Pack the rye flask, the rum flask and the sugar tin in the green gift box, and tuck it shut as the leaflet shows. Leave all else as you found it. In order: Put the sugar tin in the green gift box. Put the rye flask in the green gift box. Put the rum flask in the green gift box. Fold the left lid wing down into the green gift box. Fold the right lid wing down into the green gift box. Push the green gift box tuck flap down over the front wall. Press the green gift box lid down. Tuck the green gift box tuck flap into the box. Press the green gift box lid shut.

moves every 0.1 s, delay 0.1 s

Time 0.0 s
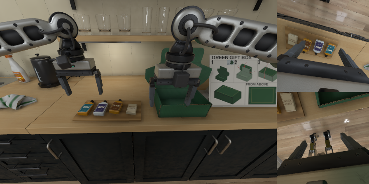C531 R523548317500600500600500505110e591508295 L446548333500600500400500494110e396509283

hold
R500497500 L500497500
R500490500e500491500 L500490500e500491500
R500482500e500482500 L500482500e500482500
R500477500e500478500 L500477500e500478500
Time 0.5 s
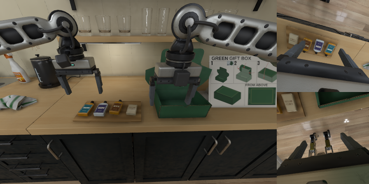C531 R523547317500600500600500505110e590509295 L446547333500600500400500494110e396510283

R500475500e499477500 L500475500e501477500
R500477500e499478500 L500476500e501478500
R500481500e500480500 L500481500e500480500
R500487500e501483500 L500488500e498483500
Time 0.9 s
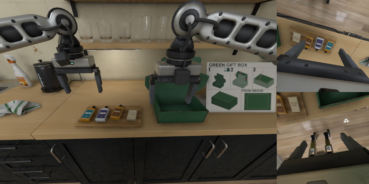C531 R523546317500600500600500505110e590508295 L446546333500600500400500494110e397508283

hold
L500500500
hold
hold
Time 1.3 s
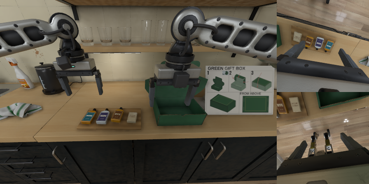C531 R523548317500600500600500505110e591508295 L446548333500600500400500494110e396509283

hold
B500500499
B500500495
B500500487
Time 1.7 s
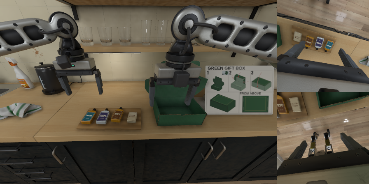C531 R523548317500600500600500505110e590508295 L446548333500600500400500494110e396509283

B500500479
R501500500 B500500471
B500500464
L501500500 B500500457
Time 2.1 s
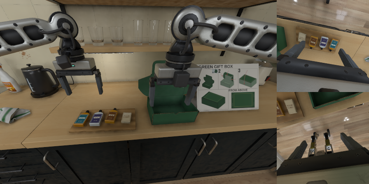C531 R524548317500600500600500505110e589508296 L446548333500600500400500494110e395509282

B500500450
R501500500 B500500443
B500500438
B500500433
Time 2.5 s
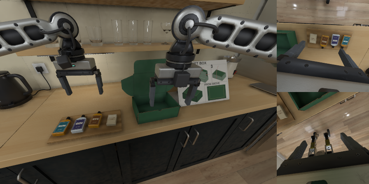C531 R524548317500600500600500505110e589508297 L446548333500600500400500494110e395509281

B500500429
B500500426
L501499501 B500500423
R500500499 B500500421
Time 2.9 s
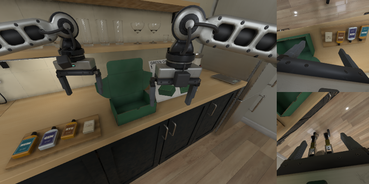C531 R524548317500600500600500505110e588508298 L446548333500600500400500494110e395509280

B500500419
L500500499 B500500419
B500500419
B500500421
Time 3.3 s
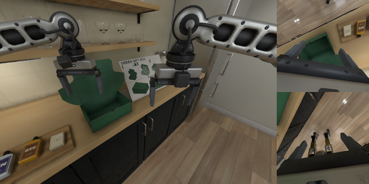C531 R524548317500600500600500505110e588508298 L446547333500600500400500494110e395509280

L500500500 B500500423
B500500425
B500500428
B500500433
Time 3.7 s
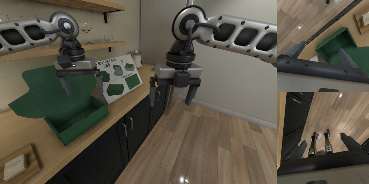C531 R524548317500600500600500505110e589508298 L446547333500600500400500494110e395509280

B500500438
B500500444
B500500450
L499500500 B500500456
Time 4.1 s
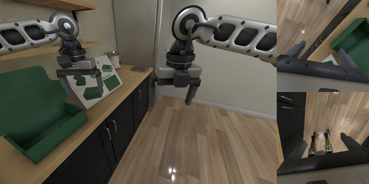C531 R524548317500600500600500505110e589508297 L446547333500600500400500494110e395509281

B500500463
B500500471
R499500500 L499500499 B500500479
B500500487
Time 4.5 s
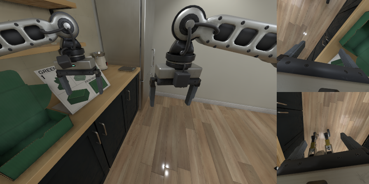C531 R524548317500600500600500505110e590508296 L446547333500600500400500494110e396509282

R499500501 B501500494
L499500500 B507500499
B521500501
B536500500
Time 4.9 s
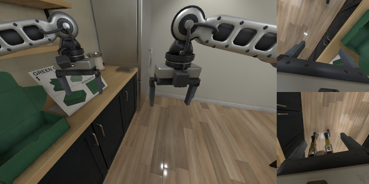C531 R523548317500600500600500505110e591508295 L446547333500600500400500494110e396509283

B548500500
R500501502 B554500500
B555500501
B550500501
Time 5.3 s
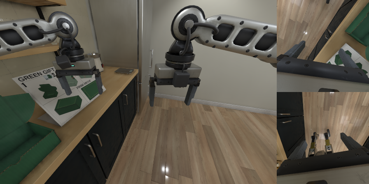C531 R523548317500600500600500505110e591508292 L446547333500600500400500494110e396509280

B539500500
B525500500
B510500500
B500500504
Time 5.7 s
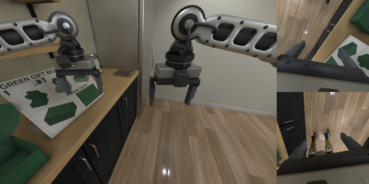C531 R523548317500600499600500505110e591508294 L446548333500600500400500494110e396509282

B498500511
B499500519
B500500527
R499500501 B501500535
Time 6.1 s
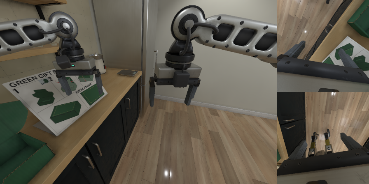C531 R523548317500600500600500505110e591508294 L446547333500600500400500494110e397509284

L499500499 B501500542
B500500548
L499500500 B500500554
B500500560
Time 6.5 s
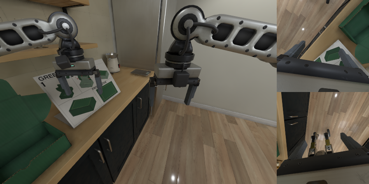C531 R523548317500600500600500505110e592508293 L445548333500600500400500494110e397509285

B500500566
R499500500 B500500570
B500500573
B500500576
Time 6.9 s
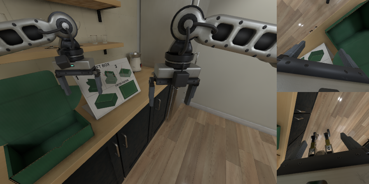C531 R523548317500600500600500505110e592508293 L445547333500600500400500494110e398509286

B500500579
B500500581
L499500499 B500500582
B500500581
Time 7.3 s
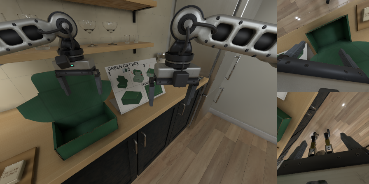C531 R523548317500600500600500505110e592508292 L445547333500600500400500494110e398509286

B500500580
B500500579
B500500577
B500500573
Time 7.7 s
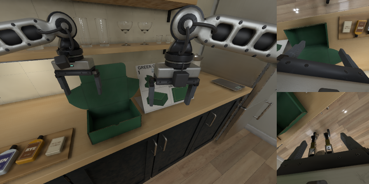C531 R523548317500600500600500505110e592508293 L445547333500600500400500494110e398509286

L501500500 B500500569
B500500565
B500500560
B500500554
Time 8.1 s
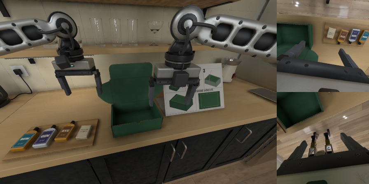C531 R523548317500600500600500505110e592508293 L445547333500600500400500494110e397509285

B500500548
R501500500 B500500541
L501500501 B500500534
B500500527
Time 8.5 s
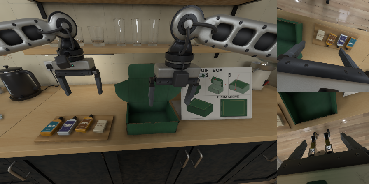C531 R523548317500600500600500505110e591508294 L445548333500600500400500494110e397509284

B500500519
B500500511
R501500500 L501500500
hold
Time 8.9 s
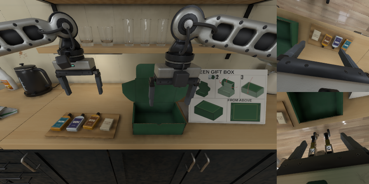C531 R523548317500600500600500505110e590508295 L445548333500600500400500494110e396509283

hold
hold
R507501503500506502460 L502506500499486499462
R515502506500512505460 L504513501499471499500
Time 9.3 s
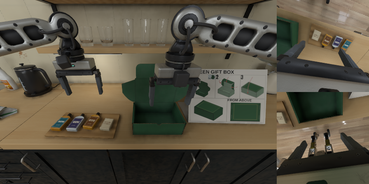C531 R524548317500600500600500504107e591508295 L446548333500600500400500491110e396509283

R521503508500516507460 L506516502498464499500
R525502509500519509465 L506516501498461498500
R526502510500521509500 L505517501499460498500
R526503510500521509500 L505517501499461498500e498502499
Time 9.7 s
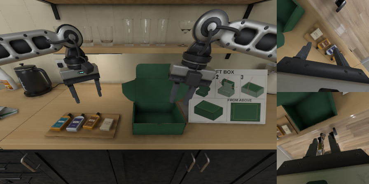C531 R534549321488599501597512478035e600512289 L448555334503600498420501440072e396511284

R526503510500521509500 L505517502498461498500e499500499
R526503511500521509500 L505517502498460498500
R526503511500521508500 L506517502498460498500
R527503511499521508500 L505517502499460498500
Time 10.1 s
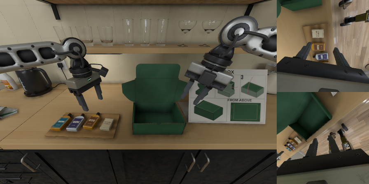C531 R545550326476597507582524448035e611518280 L450563334507600499469501405072e396512284

R527502511500520509500 L505517502500461498500
R527502511500520509500 L505517502501461498500
R527502511500521509500 L505516503502460498500
R527502512500521509500 L504517503502460498500e499500499
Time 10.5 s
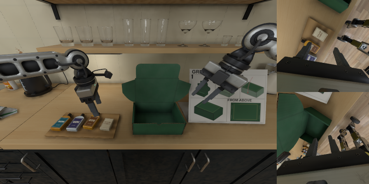C531 R557551331466593516558534426035e618522270 L453570335509599504529501404072e395515284

R527502512500521509500 L504517503502460497500e500499500
R527503511500521508500 L505516503502460497500
R528503511500521508500 L504517503501461498500
R527502512500520509500 L504517502501461498500
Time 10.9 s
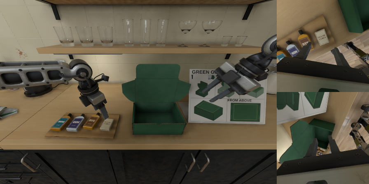C531 R569553336461588528526539412035e623526261 L455578337508599513579502438072e395515284

R523501510500517507500 L504516502502463498500
R517501507500513505500 L503513502502468499500
R509501504500507503500 L501508501501481499500
hold
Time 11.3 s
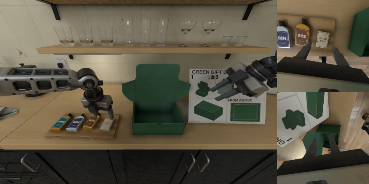C531 R578553340460584537501540408035e625528255 L456584338502598517599500484072e397516286

R500500500
hold
L500501500
L499512501
L499525501499500500500e503508504
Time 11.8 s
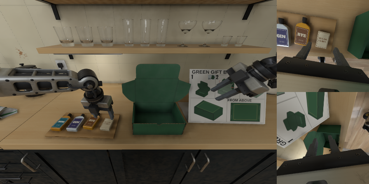C531 R579553340460584537500540408035e625528255 L456585338503598518599500486072e397517286

L499531500
L499530500
L499525500
L500517500
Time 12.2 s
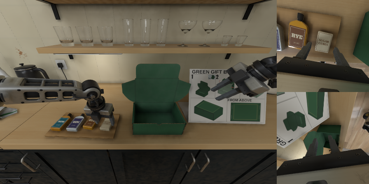C531 R579553340460584537500540408035e625528255 L456597338502599517599500486072e398521288

L500508500
L500502500
hold
L500500500500501500460
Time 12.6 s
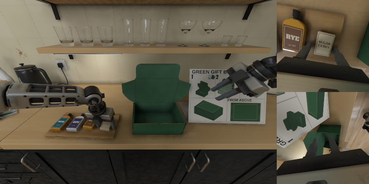C531 R579553340460584537500540408035e625528255 L455601338503599517599500486072e399524289

L500500500500501500460
L500500500500500500460
L500500500500500500490
L500500500500500500490
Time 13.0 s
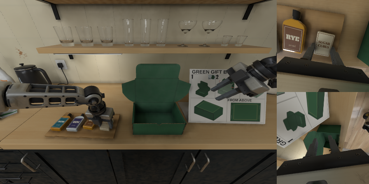C531 R579553340460584537500540408035e625528255 L455601338503599517599500486049e399524289

L500500500500500500490
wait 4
L501486500
L503472500
L514464501500499499500
L527463503500498499500
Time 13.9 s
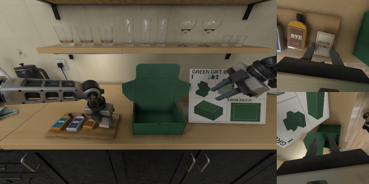C531 R579553340460584537500540408035e625528255 L456595338503599517599500486049e398521288

L539467504500497499500e527482513
L547473504499496498500e535484516
L551478504500496497500
L552481503500497497500
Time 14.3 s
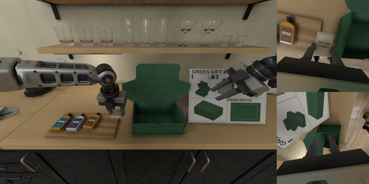C531 R579553340460584537500540408035e625528255 L472581340504599516599497490049e409514293

L553486502500498498500
L554490502500497498500
L554495501501497498500
L554498500501498498500
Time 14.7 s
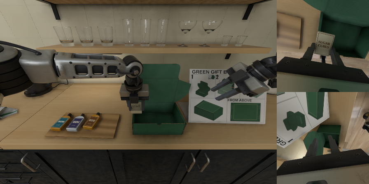C531 R579553340460584537500540408035e625528255 L499574341507598516600494495049e428512299

L555499500500498498500
L555500500500498497500
L554503500501498498500
L551507501501498498500
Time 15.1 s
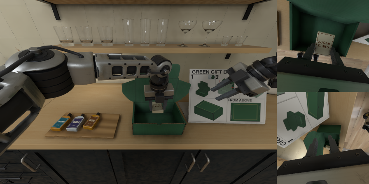C531 R578553340460584537500540408035e625528255 L523574341509598516600491499049e450514301

L541512503
L528515503
L514510503
hold
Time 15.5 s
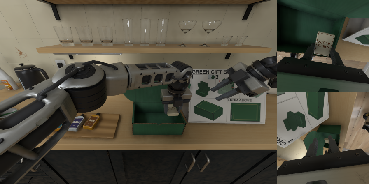C531 R579553340460584537500540408035e625528255 L539579341510598517599490500049e469520297

hold
hold
L499500500
hold
L499507500
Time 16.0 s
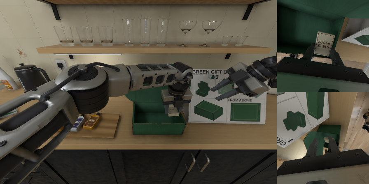C531 R579553340460584537500540408035e625528255 L539579342510598517599490500049e471521297

L499519501
L499529501500499500500
L500536501
L500536500
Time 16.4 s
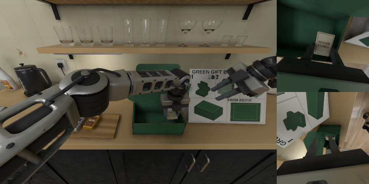C531 R579553340460584537500540408035e625528255 L539587342510598517599490501049e471525297

L500531500
L500523500
L500516500
L500510500
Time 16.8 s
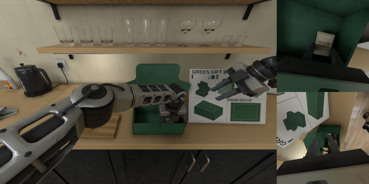C531 R579553340460584537500540408035e625528255 L539601342510598517599490501049e472533297

hold
L500502500500500500510
L500502500500500500507
hold
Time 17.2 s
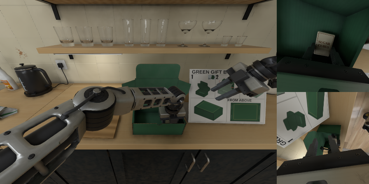C531 R579553340460584537500540408035e625528255 L539603342510598517599490501059e472534297

hold
hold
hold
L500486500
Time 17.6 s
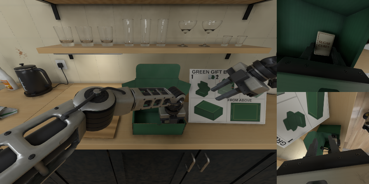C531 R579553340460584537500540408035e625528255 L539603342510598517599490501056e472534297

L500472499
L500461498
L499455497500500500516
L495454497
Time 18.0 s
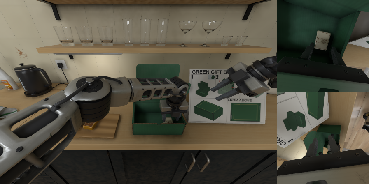C531 R579553340460584537500540408035e625528255 L539590342510598518599490501057e471528297

L489458498500501500500
L472474499500502501500
L455491499499502502500
L446501500499502502500
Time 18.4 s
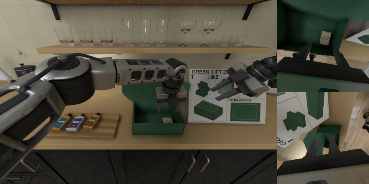C531 R578553340460584537500540408035e625528255 L530575341510598518600491499072e462517299

L445505501500503502500
L446506500500503502500e449494500
L446506500499503502500e451495496
L445506500499503502500
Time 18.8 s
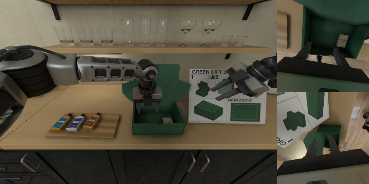C531 R579553340460584537500540408035e625528255 L506577341508598518600493495072e439514301

L445507500500502502500
L446506500500502502500
L446506500500503502500
L446505501500503502500
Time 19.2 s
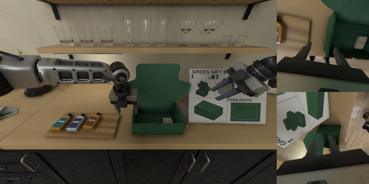C531 R579553340460584537500540408035e625528255 L482579341506598517599495491072e418514297

L446505500499502501500
L447506500499502502500
L447506500500503502500e467503478
L446505500500503502500e469502476
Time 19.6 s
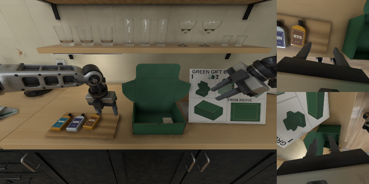C531 R579553340460584537500540408035e625528255 L458582341505598517599498487072e401516289

L448505500500502502500
L457505500500502501500
L468504500500502501500
L483501500
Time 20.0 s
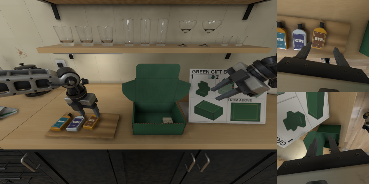C531 R579553340460584537500540408035e625528255 L437584340504598517599499483072e388518279

L495500500
hold
hold
L500513500500500500493
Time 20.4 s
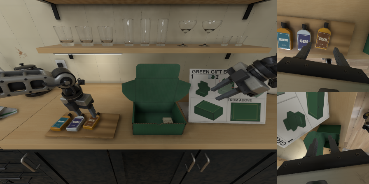C531 R579553340460584537500540408035e625528255 L434584340503598517598500482072e386519276

L500526499
L500532499500499501500
L500530500
L500524500500500500500
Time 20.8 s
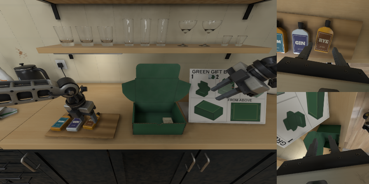C531 R579553340460584537500540408035e625528255 L434595340502599517599501483065e387522278

L499517500
L499509500
hold
hold
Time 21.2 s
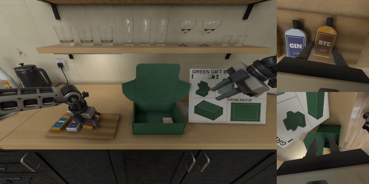C531 R579553340460584537500540408035e625528255 L434601340503599517599500483065e387526279

L501499499500500500460
L500500500500500500460e501497501
L500500500500500500460e501497501
L500500500500500500490e500499500
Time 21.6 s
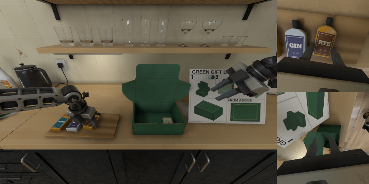C531 R578553340460584537500540408035e625528255 L434602340503599517599500483053e387526279

L500500500500500500490e500500500
L500500500500500500490
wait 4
L500487500
L503475500
L513467498500499500500
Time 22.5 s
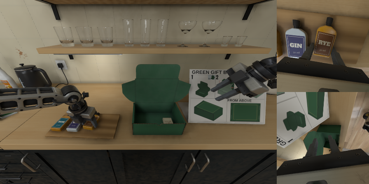C531 R579553340460584537500540408035e625528255 L434602340503599517599500483053e387525279

L526467496500498500500
L538473494500497500500
L545481493500496500500e524484518
L548485492500496500500
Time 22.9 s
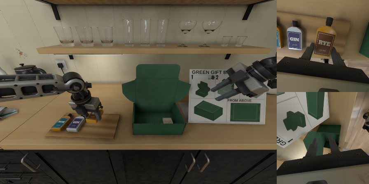C531 R579553340460584537500540408035e625528255 L445587339502598517599500486053e391519281

L549485492500496500500
L549485493500497499500
L548486494500497499500
L549487496500496500500
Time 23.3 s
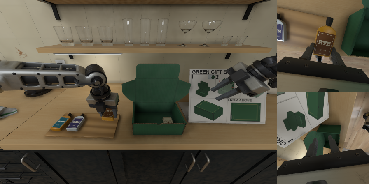C531 R579553340460584537500540408035e625528255 L466579335501599517600500492053e404513290

L550488498500497500500
L550491502500497499500
L550494507
L550496510501498500500
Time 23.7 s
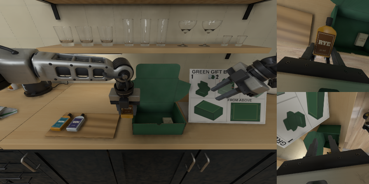C531 R578553340460584537500540408035e625528255 L488575335501599517600500497053e422510297

L549498512501498500500e552502507
L549503513e551505503
L546508512501499499500
L536513509
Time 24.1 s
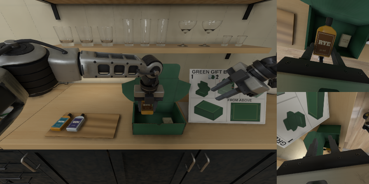C531 R578553340460584537500540408035e625528255 L510574340500599517600500500053e445512301

L524514505501500500500
L511509503
L503503501
hold
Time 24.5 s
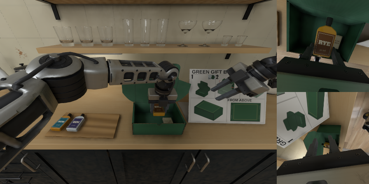C531 R578553340460584537500540408035e625528255 L522579342500598517600500500053e458517300

hold
L499512501
L499525501
L499534500
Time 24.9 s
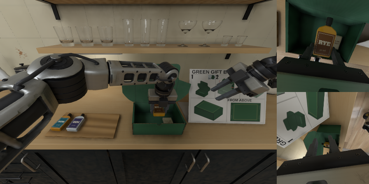C531 R578553340460584537500540408035e625528255 L522581342500598518600500500053e458518300

L500538500
L500535499
L500528500500500500500
L500520500
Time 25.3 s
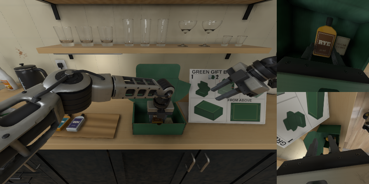C531 R579553340460584537500540408035e625528255 L522597342500598517600500500053e459526301

L500513500
L500506500
L500501500500500500510
L500500500500500500507
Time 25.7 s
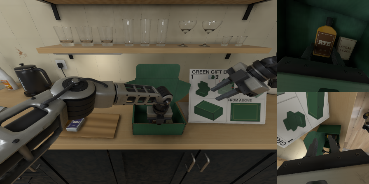C531 R579553340460584537500540408035e625528255 L522604342500598517600500500053e460530301

hold
hold
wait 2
L500486500
L500472499
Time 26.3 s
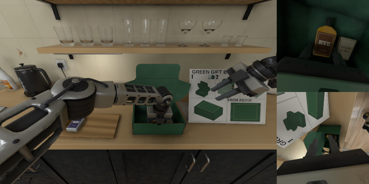C531 R579553340460584537500540408035e625528255 L522604342500598517600500500060e460530301

L500461498
L500456497500500500512
L496454497
L489457498
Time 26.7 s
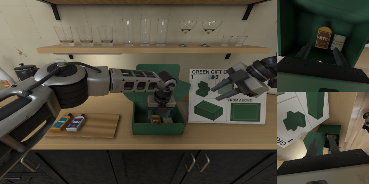C531 R579553340460584537500540408035e625528255 L522588341500598517600500500072e457521301

L473473498499501500500
L456489499
L447499500499501501500
L446504499498501501500
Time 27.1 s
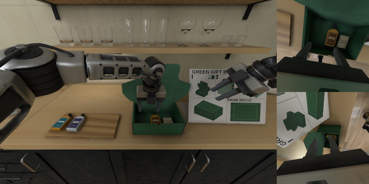C531 R578553340460584537500540408035e625528255 L510575341501599517600500499072e445513301

L447505499498501500500
L447505499499501500500
L446504499499501501500
L446504499499501501500e457499484
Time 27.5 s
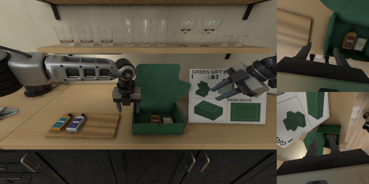C531 R579553340460584537500540408035e625528255 L483577340501599516600500497072e423513298

L446504499499501500500e459501482
L447504499499501500500e461503480
L447505499499501501500
L447504499499502501500
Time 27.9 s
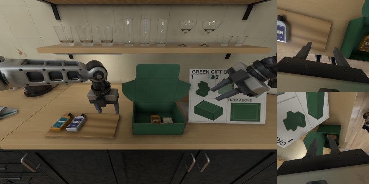C531 R579553340460584537500540408035e625528255 L459579340501599514600500496072e404513290

L446504499
L446505499498501500500
L447504499
L447504499499501500500
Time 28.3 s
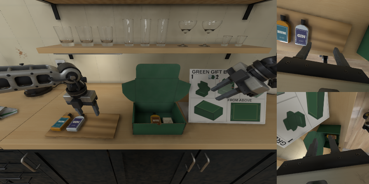C531 R579553340460584537500540408035e625528255 L436581339501599512600500493072e390517279

L447504499e481504477
L446504499499501501500
L447504499
L449504499499501500500
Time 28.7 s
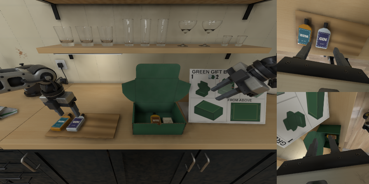C531 R579553340460584537500540408035e625528255 L412582338501599511600500492072e381519269

L457503499499501500500
L468503500
L483501500
hold
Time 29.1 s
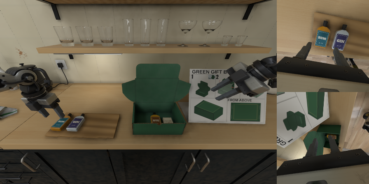C531 R579553340460584537500540408035e625528255 L395584338501599510600500491072e377522263

hold
hold
hold
hold
L500514500500501500500
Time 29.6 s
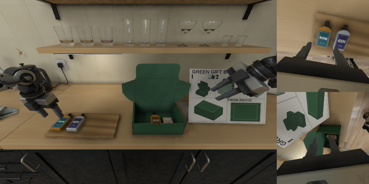C531 R579553340460584537500540408035e625528255 L395584338501599510600500491072e376522263

L500527500
L499533499
L499532499
L500525499
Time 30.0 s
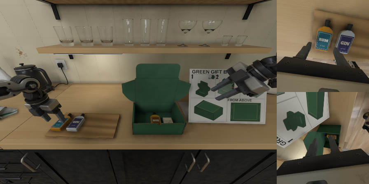C531 R579553340460584537500540408035e625528255 L394593338501599510599500490072e377526263

L500517500e502501504
L500508500e501500502
L500502501
hold
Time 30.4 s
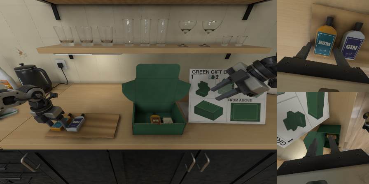C531 R578553340460584537500540408035e625528255 L394601338501599510599500490072e377527265

hold
L500499500500500500460
L500499500500500500460
L500500500500500500460
hold
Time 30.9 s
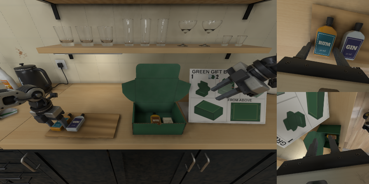C531 R579553340460584537500540408035e625528255 L394601338501599510599500490072e377527265

hold
hold
L500500500500500500460
L500500500500500500490
L500500500500500500490
L500500500500500500490
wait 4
L501486500
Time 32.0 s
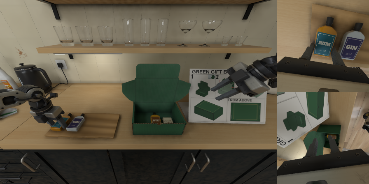C531 R579553340460584537500540408035e625528255 L394601338501599510599500490053e377527265

L504473500
L518468501
L533471501
L545479501500499500500e509488513
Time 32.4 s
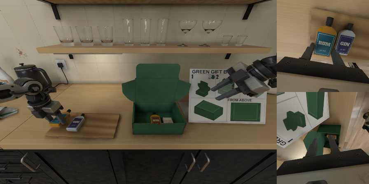C531 R579553340460584537500540408035e625528255 L398592338501599510600500490053e377525264

L552488501500498500500e513487518
L554492501
L554492502500499500500
L554491502500498500500
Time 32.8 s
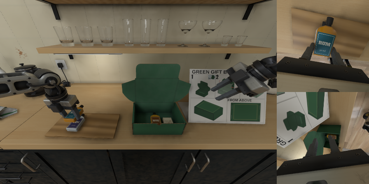C531 R579553340460584537500540408035e625528255 L419586339500599511600501492053e382520272

L554491501
L554492501500499499500
L554492501500498499500
L554491502e534490524
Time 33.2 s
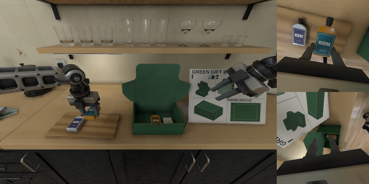C531 R579553340460584537500540408035e625528255 L443582339500599510600500494053e393517283

L554491501500499500500e537489522
L554491501500498500500
L554492501
L553492502501499500500
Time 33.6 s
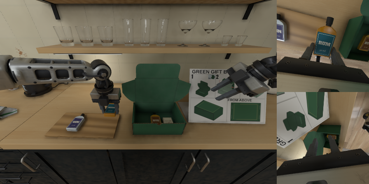C531 R579553340460584537500540408035e625528255 L467578340500600510600501497053e409513293

L553492502501498500500
L554496502
L551502502500499499500
L541509503
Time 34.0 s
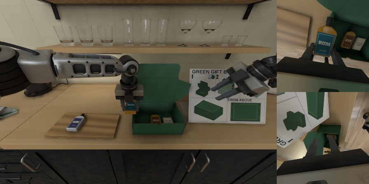C531 R579553340460584537500540408035e625528255 L491575341499599510600501499053e429512300

L528513503
L513509502
L503502501
hold
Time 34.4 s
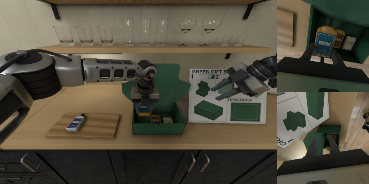C531 R578553340460584537500540408035e625528255 L504580342500599510600500500053e442516301

hold
L500512501
L500526501
L499535501
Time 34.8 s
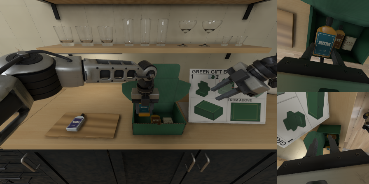C531 R578553340460584537500540408035e625528255 L504582342500599510600500500053e442517302

L499537501
L500533500
L500527500
L500520500501500500500
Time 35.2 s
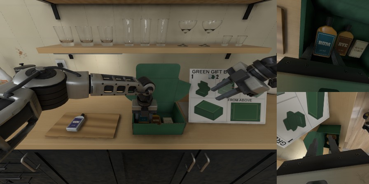C531 R579553340460584537500540408035e625528255 L504597342500599510600500500053e443525303

L500513500
L500506500
L500502500500500500510
L500500500500500500507
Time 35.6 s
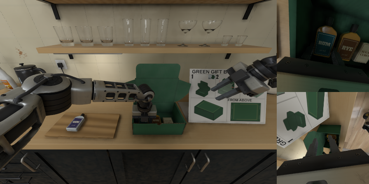C531 R579553340460584537500540408035e625528255 L504604342500599511600500500053e443528303

hold
hold
hold
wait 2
R498499502499501499500 L500486498
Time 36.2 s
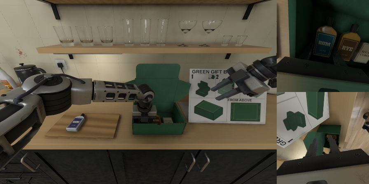C531 R579553340460584537500540408035e625528255 L504604342500599511600500500060e444528303

R496498504499501498500 L500470496
R494496506498501496500 L500456493e494471497
R493495508497501495500e493490518 L499448491500501500475
R490493511497502494500 L492447493501506499500
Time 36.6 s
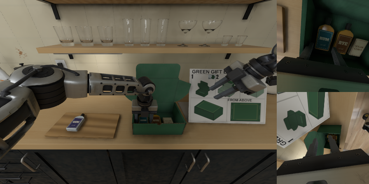C531 R577552341462585536500539408035e624527259 L504595341500599511600500500060e442521303

R489492512496503492500 L483453496503513497500
R487492513495503492500 L474465501505521495500
R487492514495502492500 L468475504506527493500
R487493515495502492500 L465480504506529493500
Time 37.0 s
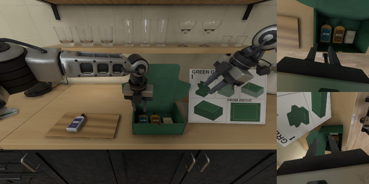C531 R572549347474591531501532405035e619522269 L497572339507599515598496480035e429511299

R487493515495503492500 L465481504507529493500
R489493516496503492500 L465481504507529493500
R489494517496502493500 L466481504507529493500
R490496518497502494500 L468481507507529493500
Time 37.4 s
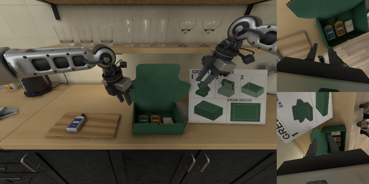C531 R567546354486596525501525403035e610516281 L482563341526595519579491440035e407513292

R491498519497502494500 L471482512507529493500
R492499519497501495500 L477483520506530493500
R493499519498501496500 L483485528506529493500
R495501515499501497500 L492489534506525494500
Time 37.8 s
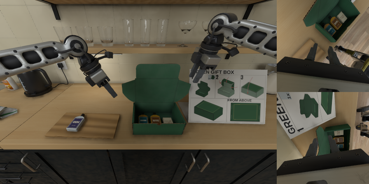C531 R562544362495598520500520402035e599512291 L469554346543589513544492411035e397519287

R496501511499501498500 L499493538506522495500
R498500509 L502495536505519496500
R498500507500500499500 L503496532505514497500
R499500505500500499500 L504497525504510498500
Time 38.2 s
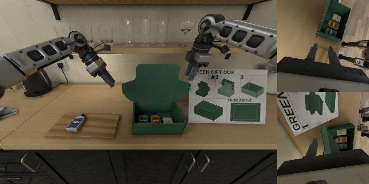C531 R560545367499598518500518402035e592511295 L467551362554584503510497401035e410521295

R499500502500500499500 L503499514502506499500
hold
hold
hold
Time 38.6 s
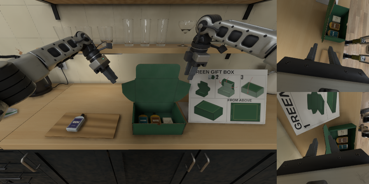C531 R560545368500598518500518402035e590511296 L468550368556583500500499400035e422520300

R500505500496500500500 L504507500
R500511501492500500500 L510516500
R499516501491500500500 L514523501
R499517500490500500500 L515524501
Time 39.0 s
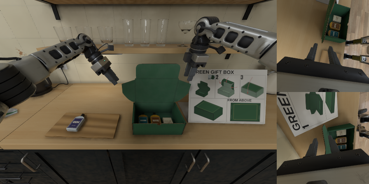C531 R560547369500599512500512401035e587512298 L470553368556583500500500400035e422522300

R500515500492500500500 L515522500
R500513500495500500500 L513519500
R500511500 L510516499
R500509500 L507511500
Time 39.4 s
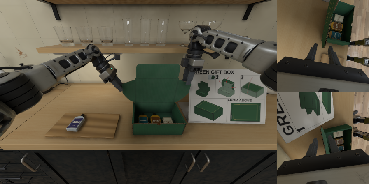C531 R560554369500600500500500400035e582514302 L476563369556583500500500400035e423527301

R500506500 L504506500
R500502500 L502502500501500500500
hold
R500499500500500500465 L499500500500500500465
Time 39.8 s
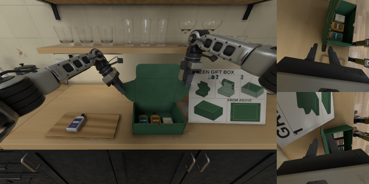C531 R560556369500600500500500400035e583516302 L479566368556583501500500400035e423529301

hold
hold
hold
hold
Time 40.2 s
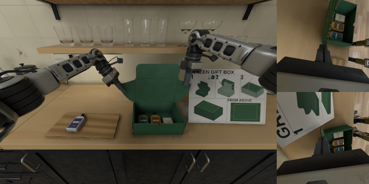C531 R560556369500600500500500400002e582515302 L478566368556583500500500400002e423529301

hold
R500500498500503500500 L501499498500496500500
R500500496500508500500 L502499496500491500500
R499500495500513500500 L502499493500487500500
R498500494500516500500 L502499491500484500500
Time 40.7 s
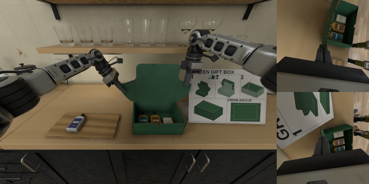C531 R560556368500600500496500400002e584515301 L479566368556583503505500400002e419529300

R498500493500518500500 L503499490500482500500e475493489
R497500493500519500500e506496496 L503499490500482500500
R497500493500519500500 L504499491499482500500
R496500493500519500500 L505499492499482500500
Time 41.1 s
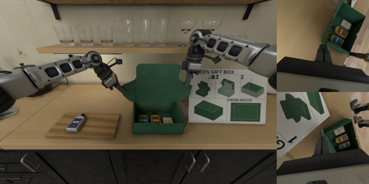C531 R559556365500600500468500405002e587515299 L479566364552583519533501406002e408527295

R496500494500519500500 L505500492500481500500
R495500494500519500500 L506499492500481500500
R495500494500519500500 L506499492500482500500
R495500494500518501500 L507499492500482500500
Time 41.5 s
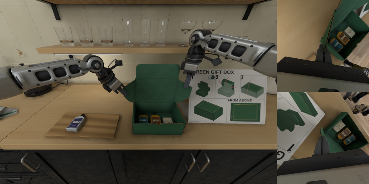C531 R558556362500600501442501418002e589514298 L481566360545583533559501419002e404523292

R495501493501518501500 L507500493501482500500
R494501493502519500500 L507500493501482500500
R494501493502519501500 L508500494501482500500
R494501494502518501500 L508500494502482500500
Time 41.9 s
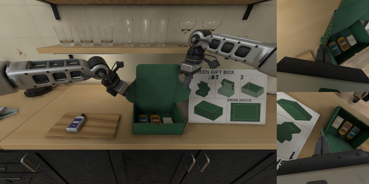C531 R556556360500600502422502438002e591514297 L484566357534582546579501439002e405518292

R493501495502518501500 L508501495502482499500
R493501495502519501500 L509500496502482499500
R493501495502518501500 L510500496502482499500e521491507
R494501496502518502500 L510501496502482499500
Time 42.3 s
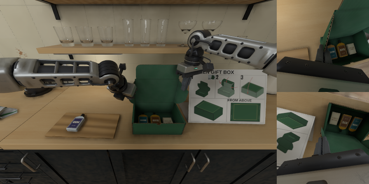C531 R553557357500600505407502462002e593514295 L488567354521580556593502463002e411515294

R493502495503518502500 L509501496503482499500
R493503494505517502500e509496492 L509503496505483499500
R494504491508516502500e514498489 L509504495508484498500
R495506489511514503500e518503487 L507506494511486498500
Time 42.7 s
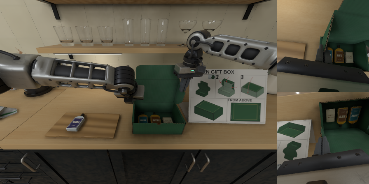C531 R551557355500600509401501486002e595513294 L491567352507577563599501487002e420512297

R497509487514509502500e522506483 L505509493514491499500
R499511486516505502500e524508480 L503511492516495499500
R499513485518502501500e523508479 L501512492517498500500
R500514485518501501500 L500513493517499500500
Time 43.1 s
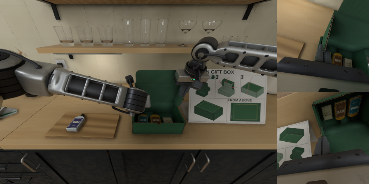C531 R549561349500595532400499504002e605515286 L494572349497561580600498505002e428515300

R500515486518500501500 L500514494517499500500
R500516488517500500500 L500514494516500501500
R500513490513500501500 L500511495513500501500
R500510493509500501513 L500508497509500500500e514505502
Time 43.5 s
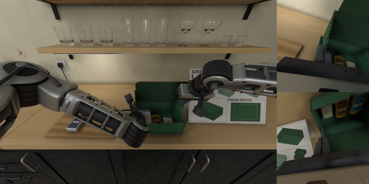C531 R549567344500582557400498504002e613520278 L494577346497536593600497504002e433522302

R500506496505500500500 L500504499505500500500e510499501
Le505499500
hold
hold
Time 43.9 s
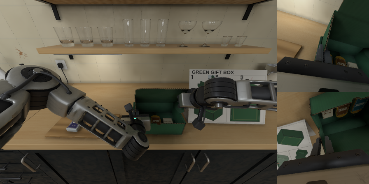C531 R549570342500576565400497503015e614523276 L494580345497528596600497504002e437524303

hold
hold
R500489492
R500477484500499500500
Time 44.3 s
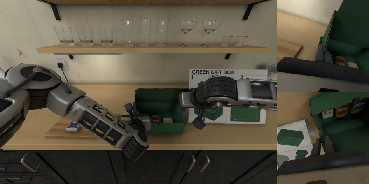C531 R549570342500577564400497503015e615523276 L494580345497528596600497504002e437523303

R498470479499495500500
R497467477498489498500
R496465476497481497500
R496466477496476496500
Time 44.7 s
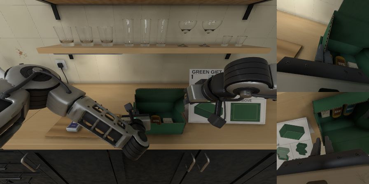C531 R548556332493578563400499491015e618520271 L494580345497528596600497504002e437523303

R495467482496474496500
R493468488497474496500
R492470500497474496500e496489502
R491473514496474496500
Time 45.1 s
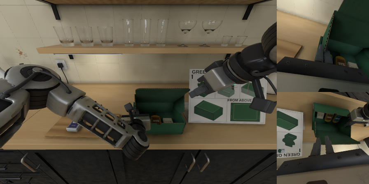C531 R545541325476582552411503454015e620518264 L494580345497528596600497504002e437523303

R490476530496474496500
R488479541497475495540
R485485542497475495540
R482492536497474496540
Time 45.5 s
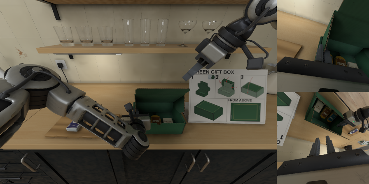C531 R540531339464586535436504423035e613512274 L494580345497528596600497504002e437523303

R478502528497474496540
R474512521497474496538
R470519515498475496500
R469523510498476496500
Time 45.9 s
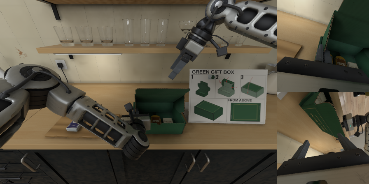C531 R530533350459590514472502404093e598510290 L494580345497528596600497504002e437523303

R474524502498479496500
R481524495498484498500e486505510
R491524488499492499500
R498524484499498500500
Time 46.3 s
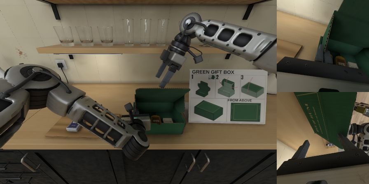C531 R520544350461592499500499400093e587512298 L494580345497528596600497504002e437523303

R500527485499500500500
R500531489499499499500
R501532497499499499500
R501532504499499500500
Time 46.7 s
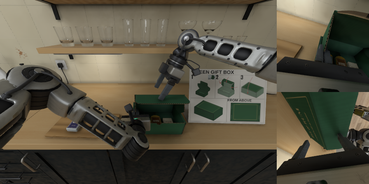C531 R519555344462592497501498400093e592517297 L494580345497527596600497504002e437524303

R502529514500499500500
R503524521
R504517525502500499500
R505511524503500499500
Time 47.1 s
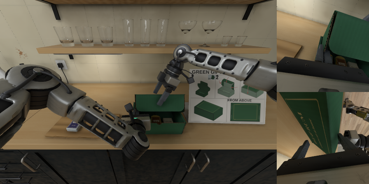C531 R520565351461592495503496400093e590522299 L494580345497528596600497504002e437523303

R505506516503500500500
R503503507
hold
hold
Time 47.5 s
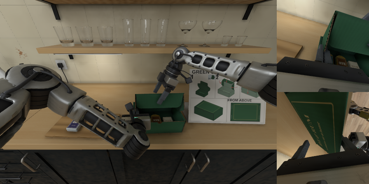C531 R521567355461592497504498400093e587524301 L494580346496528596600498505002e438523303

R501502499496500499500
R500504496490500499500
R499504495487500499500
R499504495487500499500
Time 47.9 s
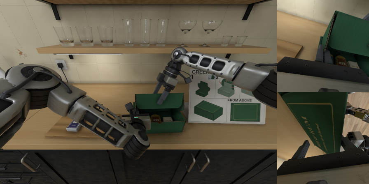C531 R520568354462592487504487401093e584524302 L494580346496528596600498505002e437523303

R498503495487500499500
R498503495488500499500 L501500499501501498513
R499502497493501499500
hold
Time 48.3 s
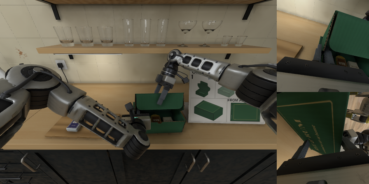C531 R520570352463588471505470405093e576526306 L494580345496528596600498505011e437523303

hold
L500501500
hold
hold
L501499490e508494499
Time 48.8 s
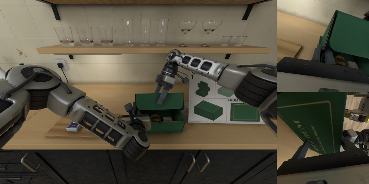C531 R520570351464588469504468405093e576526306 L494580345497528596600496504015e437524303

L500498479e512488499
L495496475498498500500e506489499
L487496477496496500500e502487498
R500503500502499500500 L473495485493493499500e487480496
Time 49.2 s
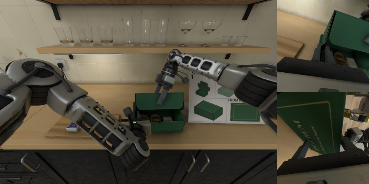C531 R520569352464588469503468405093e576526306 L493579338496529596600496505015e440520302

R500504499505499501500 L462491494489490498500e469478493
R500507497508500501500 L456486502487489498500e457478488
R500509495510500500500 L457482507488489498500
R500511494512500500500 L465483508490491498500
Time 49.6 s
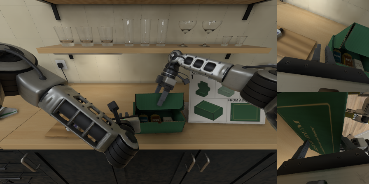C531 R520571351463589475504475403093e580526304 L478575334485543589598496519015e429511299

R500512494513500501500e524498488 L475487507492493499500
R500513494513500501500e522498488 L487493504
R501513495513499500500e518503490 L496498502499499500500
R501513496512499500500
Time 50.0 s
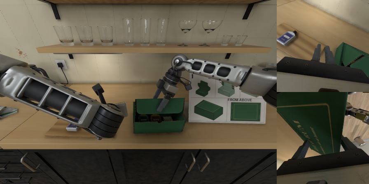C531 R520574349462592494504495400093e590525300 L467568337477553582596497529015e416505294

R500513496511500500500
R500511494504500500500
R500508492497500500517
R500509490493500499500
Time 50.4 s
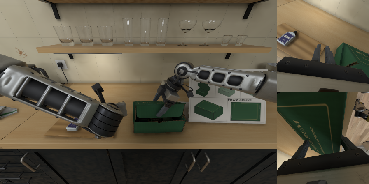C531 R520578347461592509504511401094e596526296 L467568337477553582596497529015e416505293

R501509490491499499500
R501509493490499499500
R500512493490500499500
R500515493491500499500
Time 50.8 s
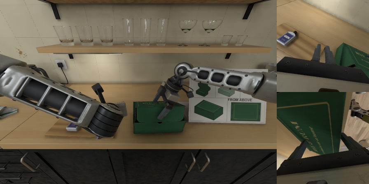C531 R520578345461592502504504400110e596527296 L467568337477553582596497529015e416505293

R501518493
R501521493492499498500
R501522493
R501523493
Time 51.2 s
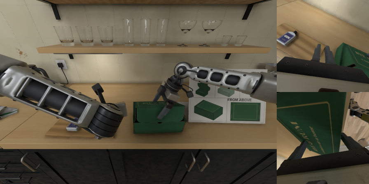C531 R520578346460592501504503400110e595527297 L467568337477553582596497529015e416505294

R501524493
hold
L500501502
hold
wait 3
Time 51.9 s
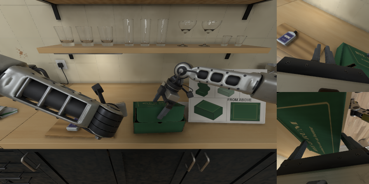C531 R520578346460592502504504400110e595528297 L467568337477553582596497529015e416505294

L500501503
L500502505
hold
hold
hold
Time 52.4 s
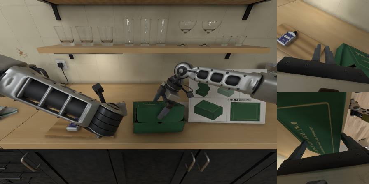C531 R520578346460592502504504400110e595528297 L467568337477553582596497529015e416506294

R501513494 L501501503500500500540
R502503494 L501501503500500500540
R508491490 L500500502500500500540
R516479486 L500499500500500500540
R525472483 L500499499500500500540
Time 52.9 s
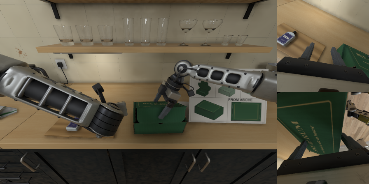C531 R522576343462592497505498400110e596526296 L467568337477553582596497529057e416505293

R531475479 L500500499500500500523
R533476478e526489475
R533476479 L501501500
R527481482
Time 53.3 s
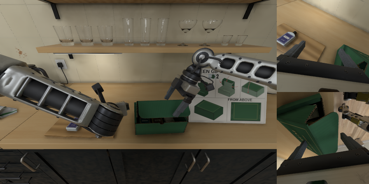C531 R534565335462592495505496400110e606523287 L467568337477553582596497529110e416505293

R519487487
R510493493
hold
hold
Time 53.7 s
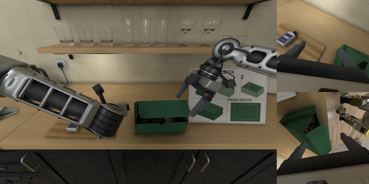C531 R543559329462592494505496400110e612522280 L467569337477553582596497529110e416506294

hold
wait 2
L500500498
hold
L500500499
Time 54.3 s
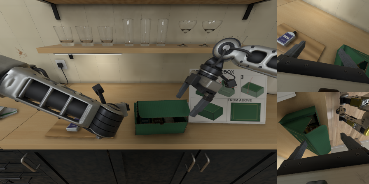C531 R543559329462592494505496400110e612522280 L467569337477553582596497529110e416506294

hold
hold
R489500506496500500500
R478501512491500500500
R472505516490500499500
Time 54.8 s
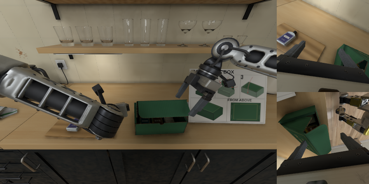C531 R541559330462592492505493400110e610521283 L467569337477553582596497529110e416506294

R471507517490500499500 L499500500
R473510516491500500500
R475513514493499500500
R478513513495500500500
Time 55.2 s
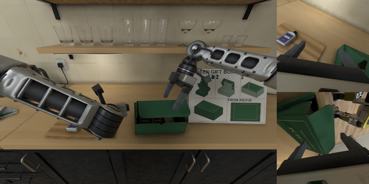C531 R529562337463590477505478403110e596522295 L467569337477553582596497529110e416506294

R483513511497500500500
R490513507502500500500
R497512505507500500500
R500510504508500501500
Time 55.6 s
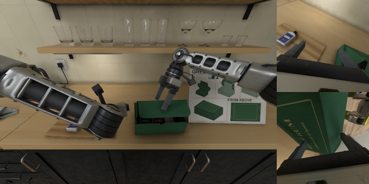C531 R521568342464589474505474404110e587524301 L467569337477553582596497529110e416506293

R501508505506500501500
R500506505505500500500
R500505505506500500488
R500503504506500500500
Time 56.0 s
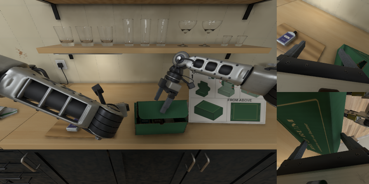C531 R521571344463591482506483402110e590525300 L467569337477553582596497529110e416506294

R500503504505500500490
R500503505504500500500
R500503505503500500492
R500502504502500501500
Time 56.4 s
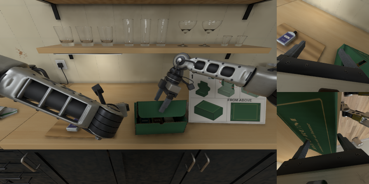C531 R521572346463592489506491401090e591525299 L467569337477553582596497529110e416506294

R500502503502500501500
R500501503501500500500
hold
hold
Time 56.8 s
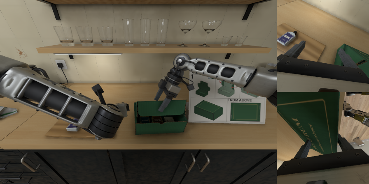C531 R521573347462592491506493400083e591526299 L467569337477553582596497529110e416506294

R499501500500500500494
hold
hold
hold
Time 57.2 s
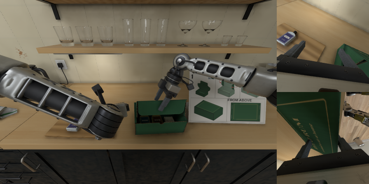C531 R521572347462592491506493400077e591526299 L467569337477553582596497529110e416506294

R499504499503500500500
R499507499507500500500e509498494
R500509498509500501500
R500510497510500501500
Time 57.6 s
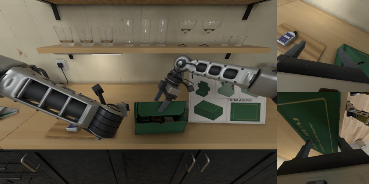C531 R521574347462593498506500400077e593525298 L467569337477553582596497529110e416506294

R500511496510500500500
R500510496508500500500
R500509496505500500500
R500508496502500500500
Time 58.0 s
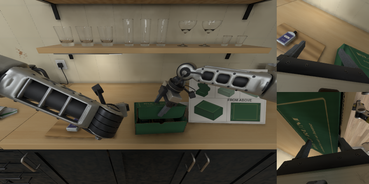C531 R521577345462592511505514401078e598526294 L467569337477553582596497529110e416506294

R500508496
R500508496
R500506496
R500505497498499500500
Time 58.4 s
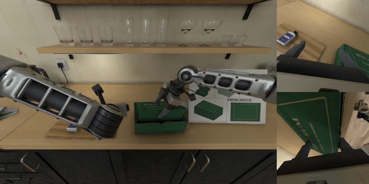C531 R521579345461591514505517402078e600527293 L467569337477553582596497529110e416506294

hold
hold
R500507496494500499500
R501509493491500499504
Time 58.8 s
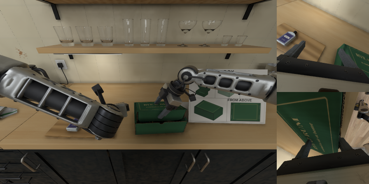C531 R521579345461591513506517402078e600527293 L467569337477553582596497529110e416506294

R501509492491500499500
R501509492491500499509
R501508491490499499500
R500506492491499500510
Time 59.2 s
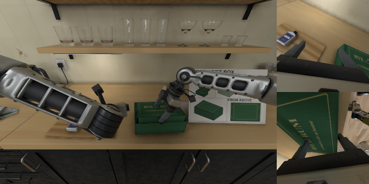C531 R522581342462592504506507400092e599528294 L467569337477553582596497529110e416506294

R500505491491500499500
R500504493491500499507
R500505495493500499500
R500507498495500500500
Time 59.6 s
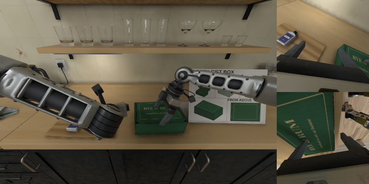C531 R522582340462592495506497400110e597529295 L467569337477553582596497529110e416506294

R501508498
R501507498
R500507498498500499500
R500508498
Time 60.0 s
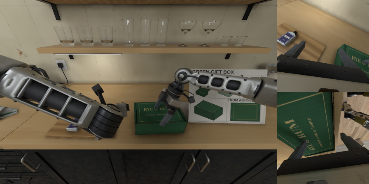C531 R522584340462592493506495400110e597529296 L467569337477553582596497529110e416506294

hold
hold
R501497498
R502487497
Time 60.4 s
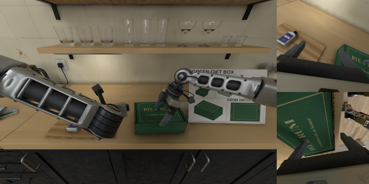C531 R522584339462592494506496400110e597529296 L467569337477553582596497529110e416506294

R508476494
R517471489
R525473483
R531476478e526490475
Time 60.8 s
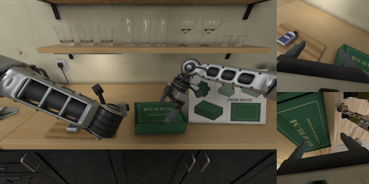C531 R527573336463592492506493400110e600526293 L467569337477553582596497529110e416506294

R534478477e526490472
R532479477
R527482481
R520487487
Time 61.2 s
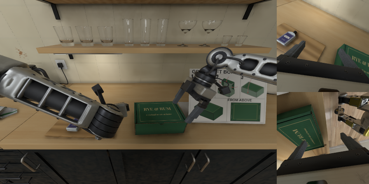C531 R541564326462592492506493400110e611523281 L467569337477553582596497529110e416506294

R510494493
hold
R500500500
hold
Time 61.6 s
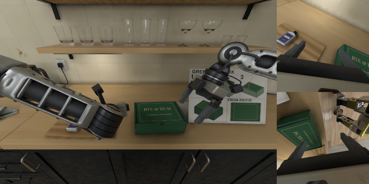C531 R545561323462592491506493400110e615522276 L467569337477553582596497529110e416506293

hold
hold
hold
hold
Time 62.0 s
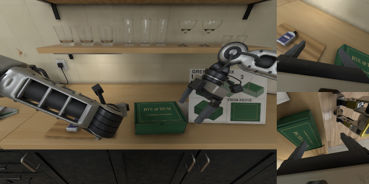C531 R545561323463592491506493400110e615522276 L467569337477553582596497529110e416506294

hold
hold
hold
hold
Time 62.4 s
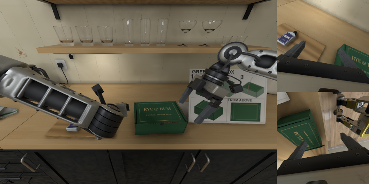C531 R545561323463592491506493400110e615522276 L467569337477553582596497529110e416506294

done
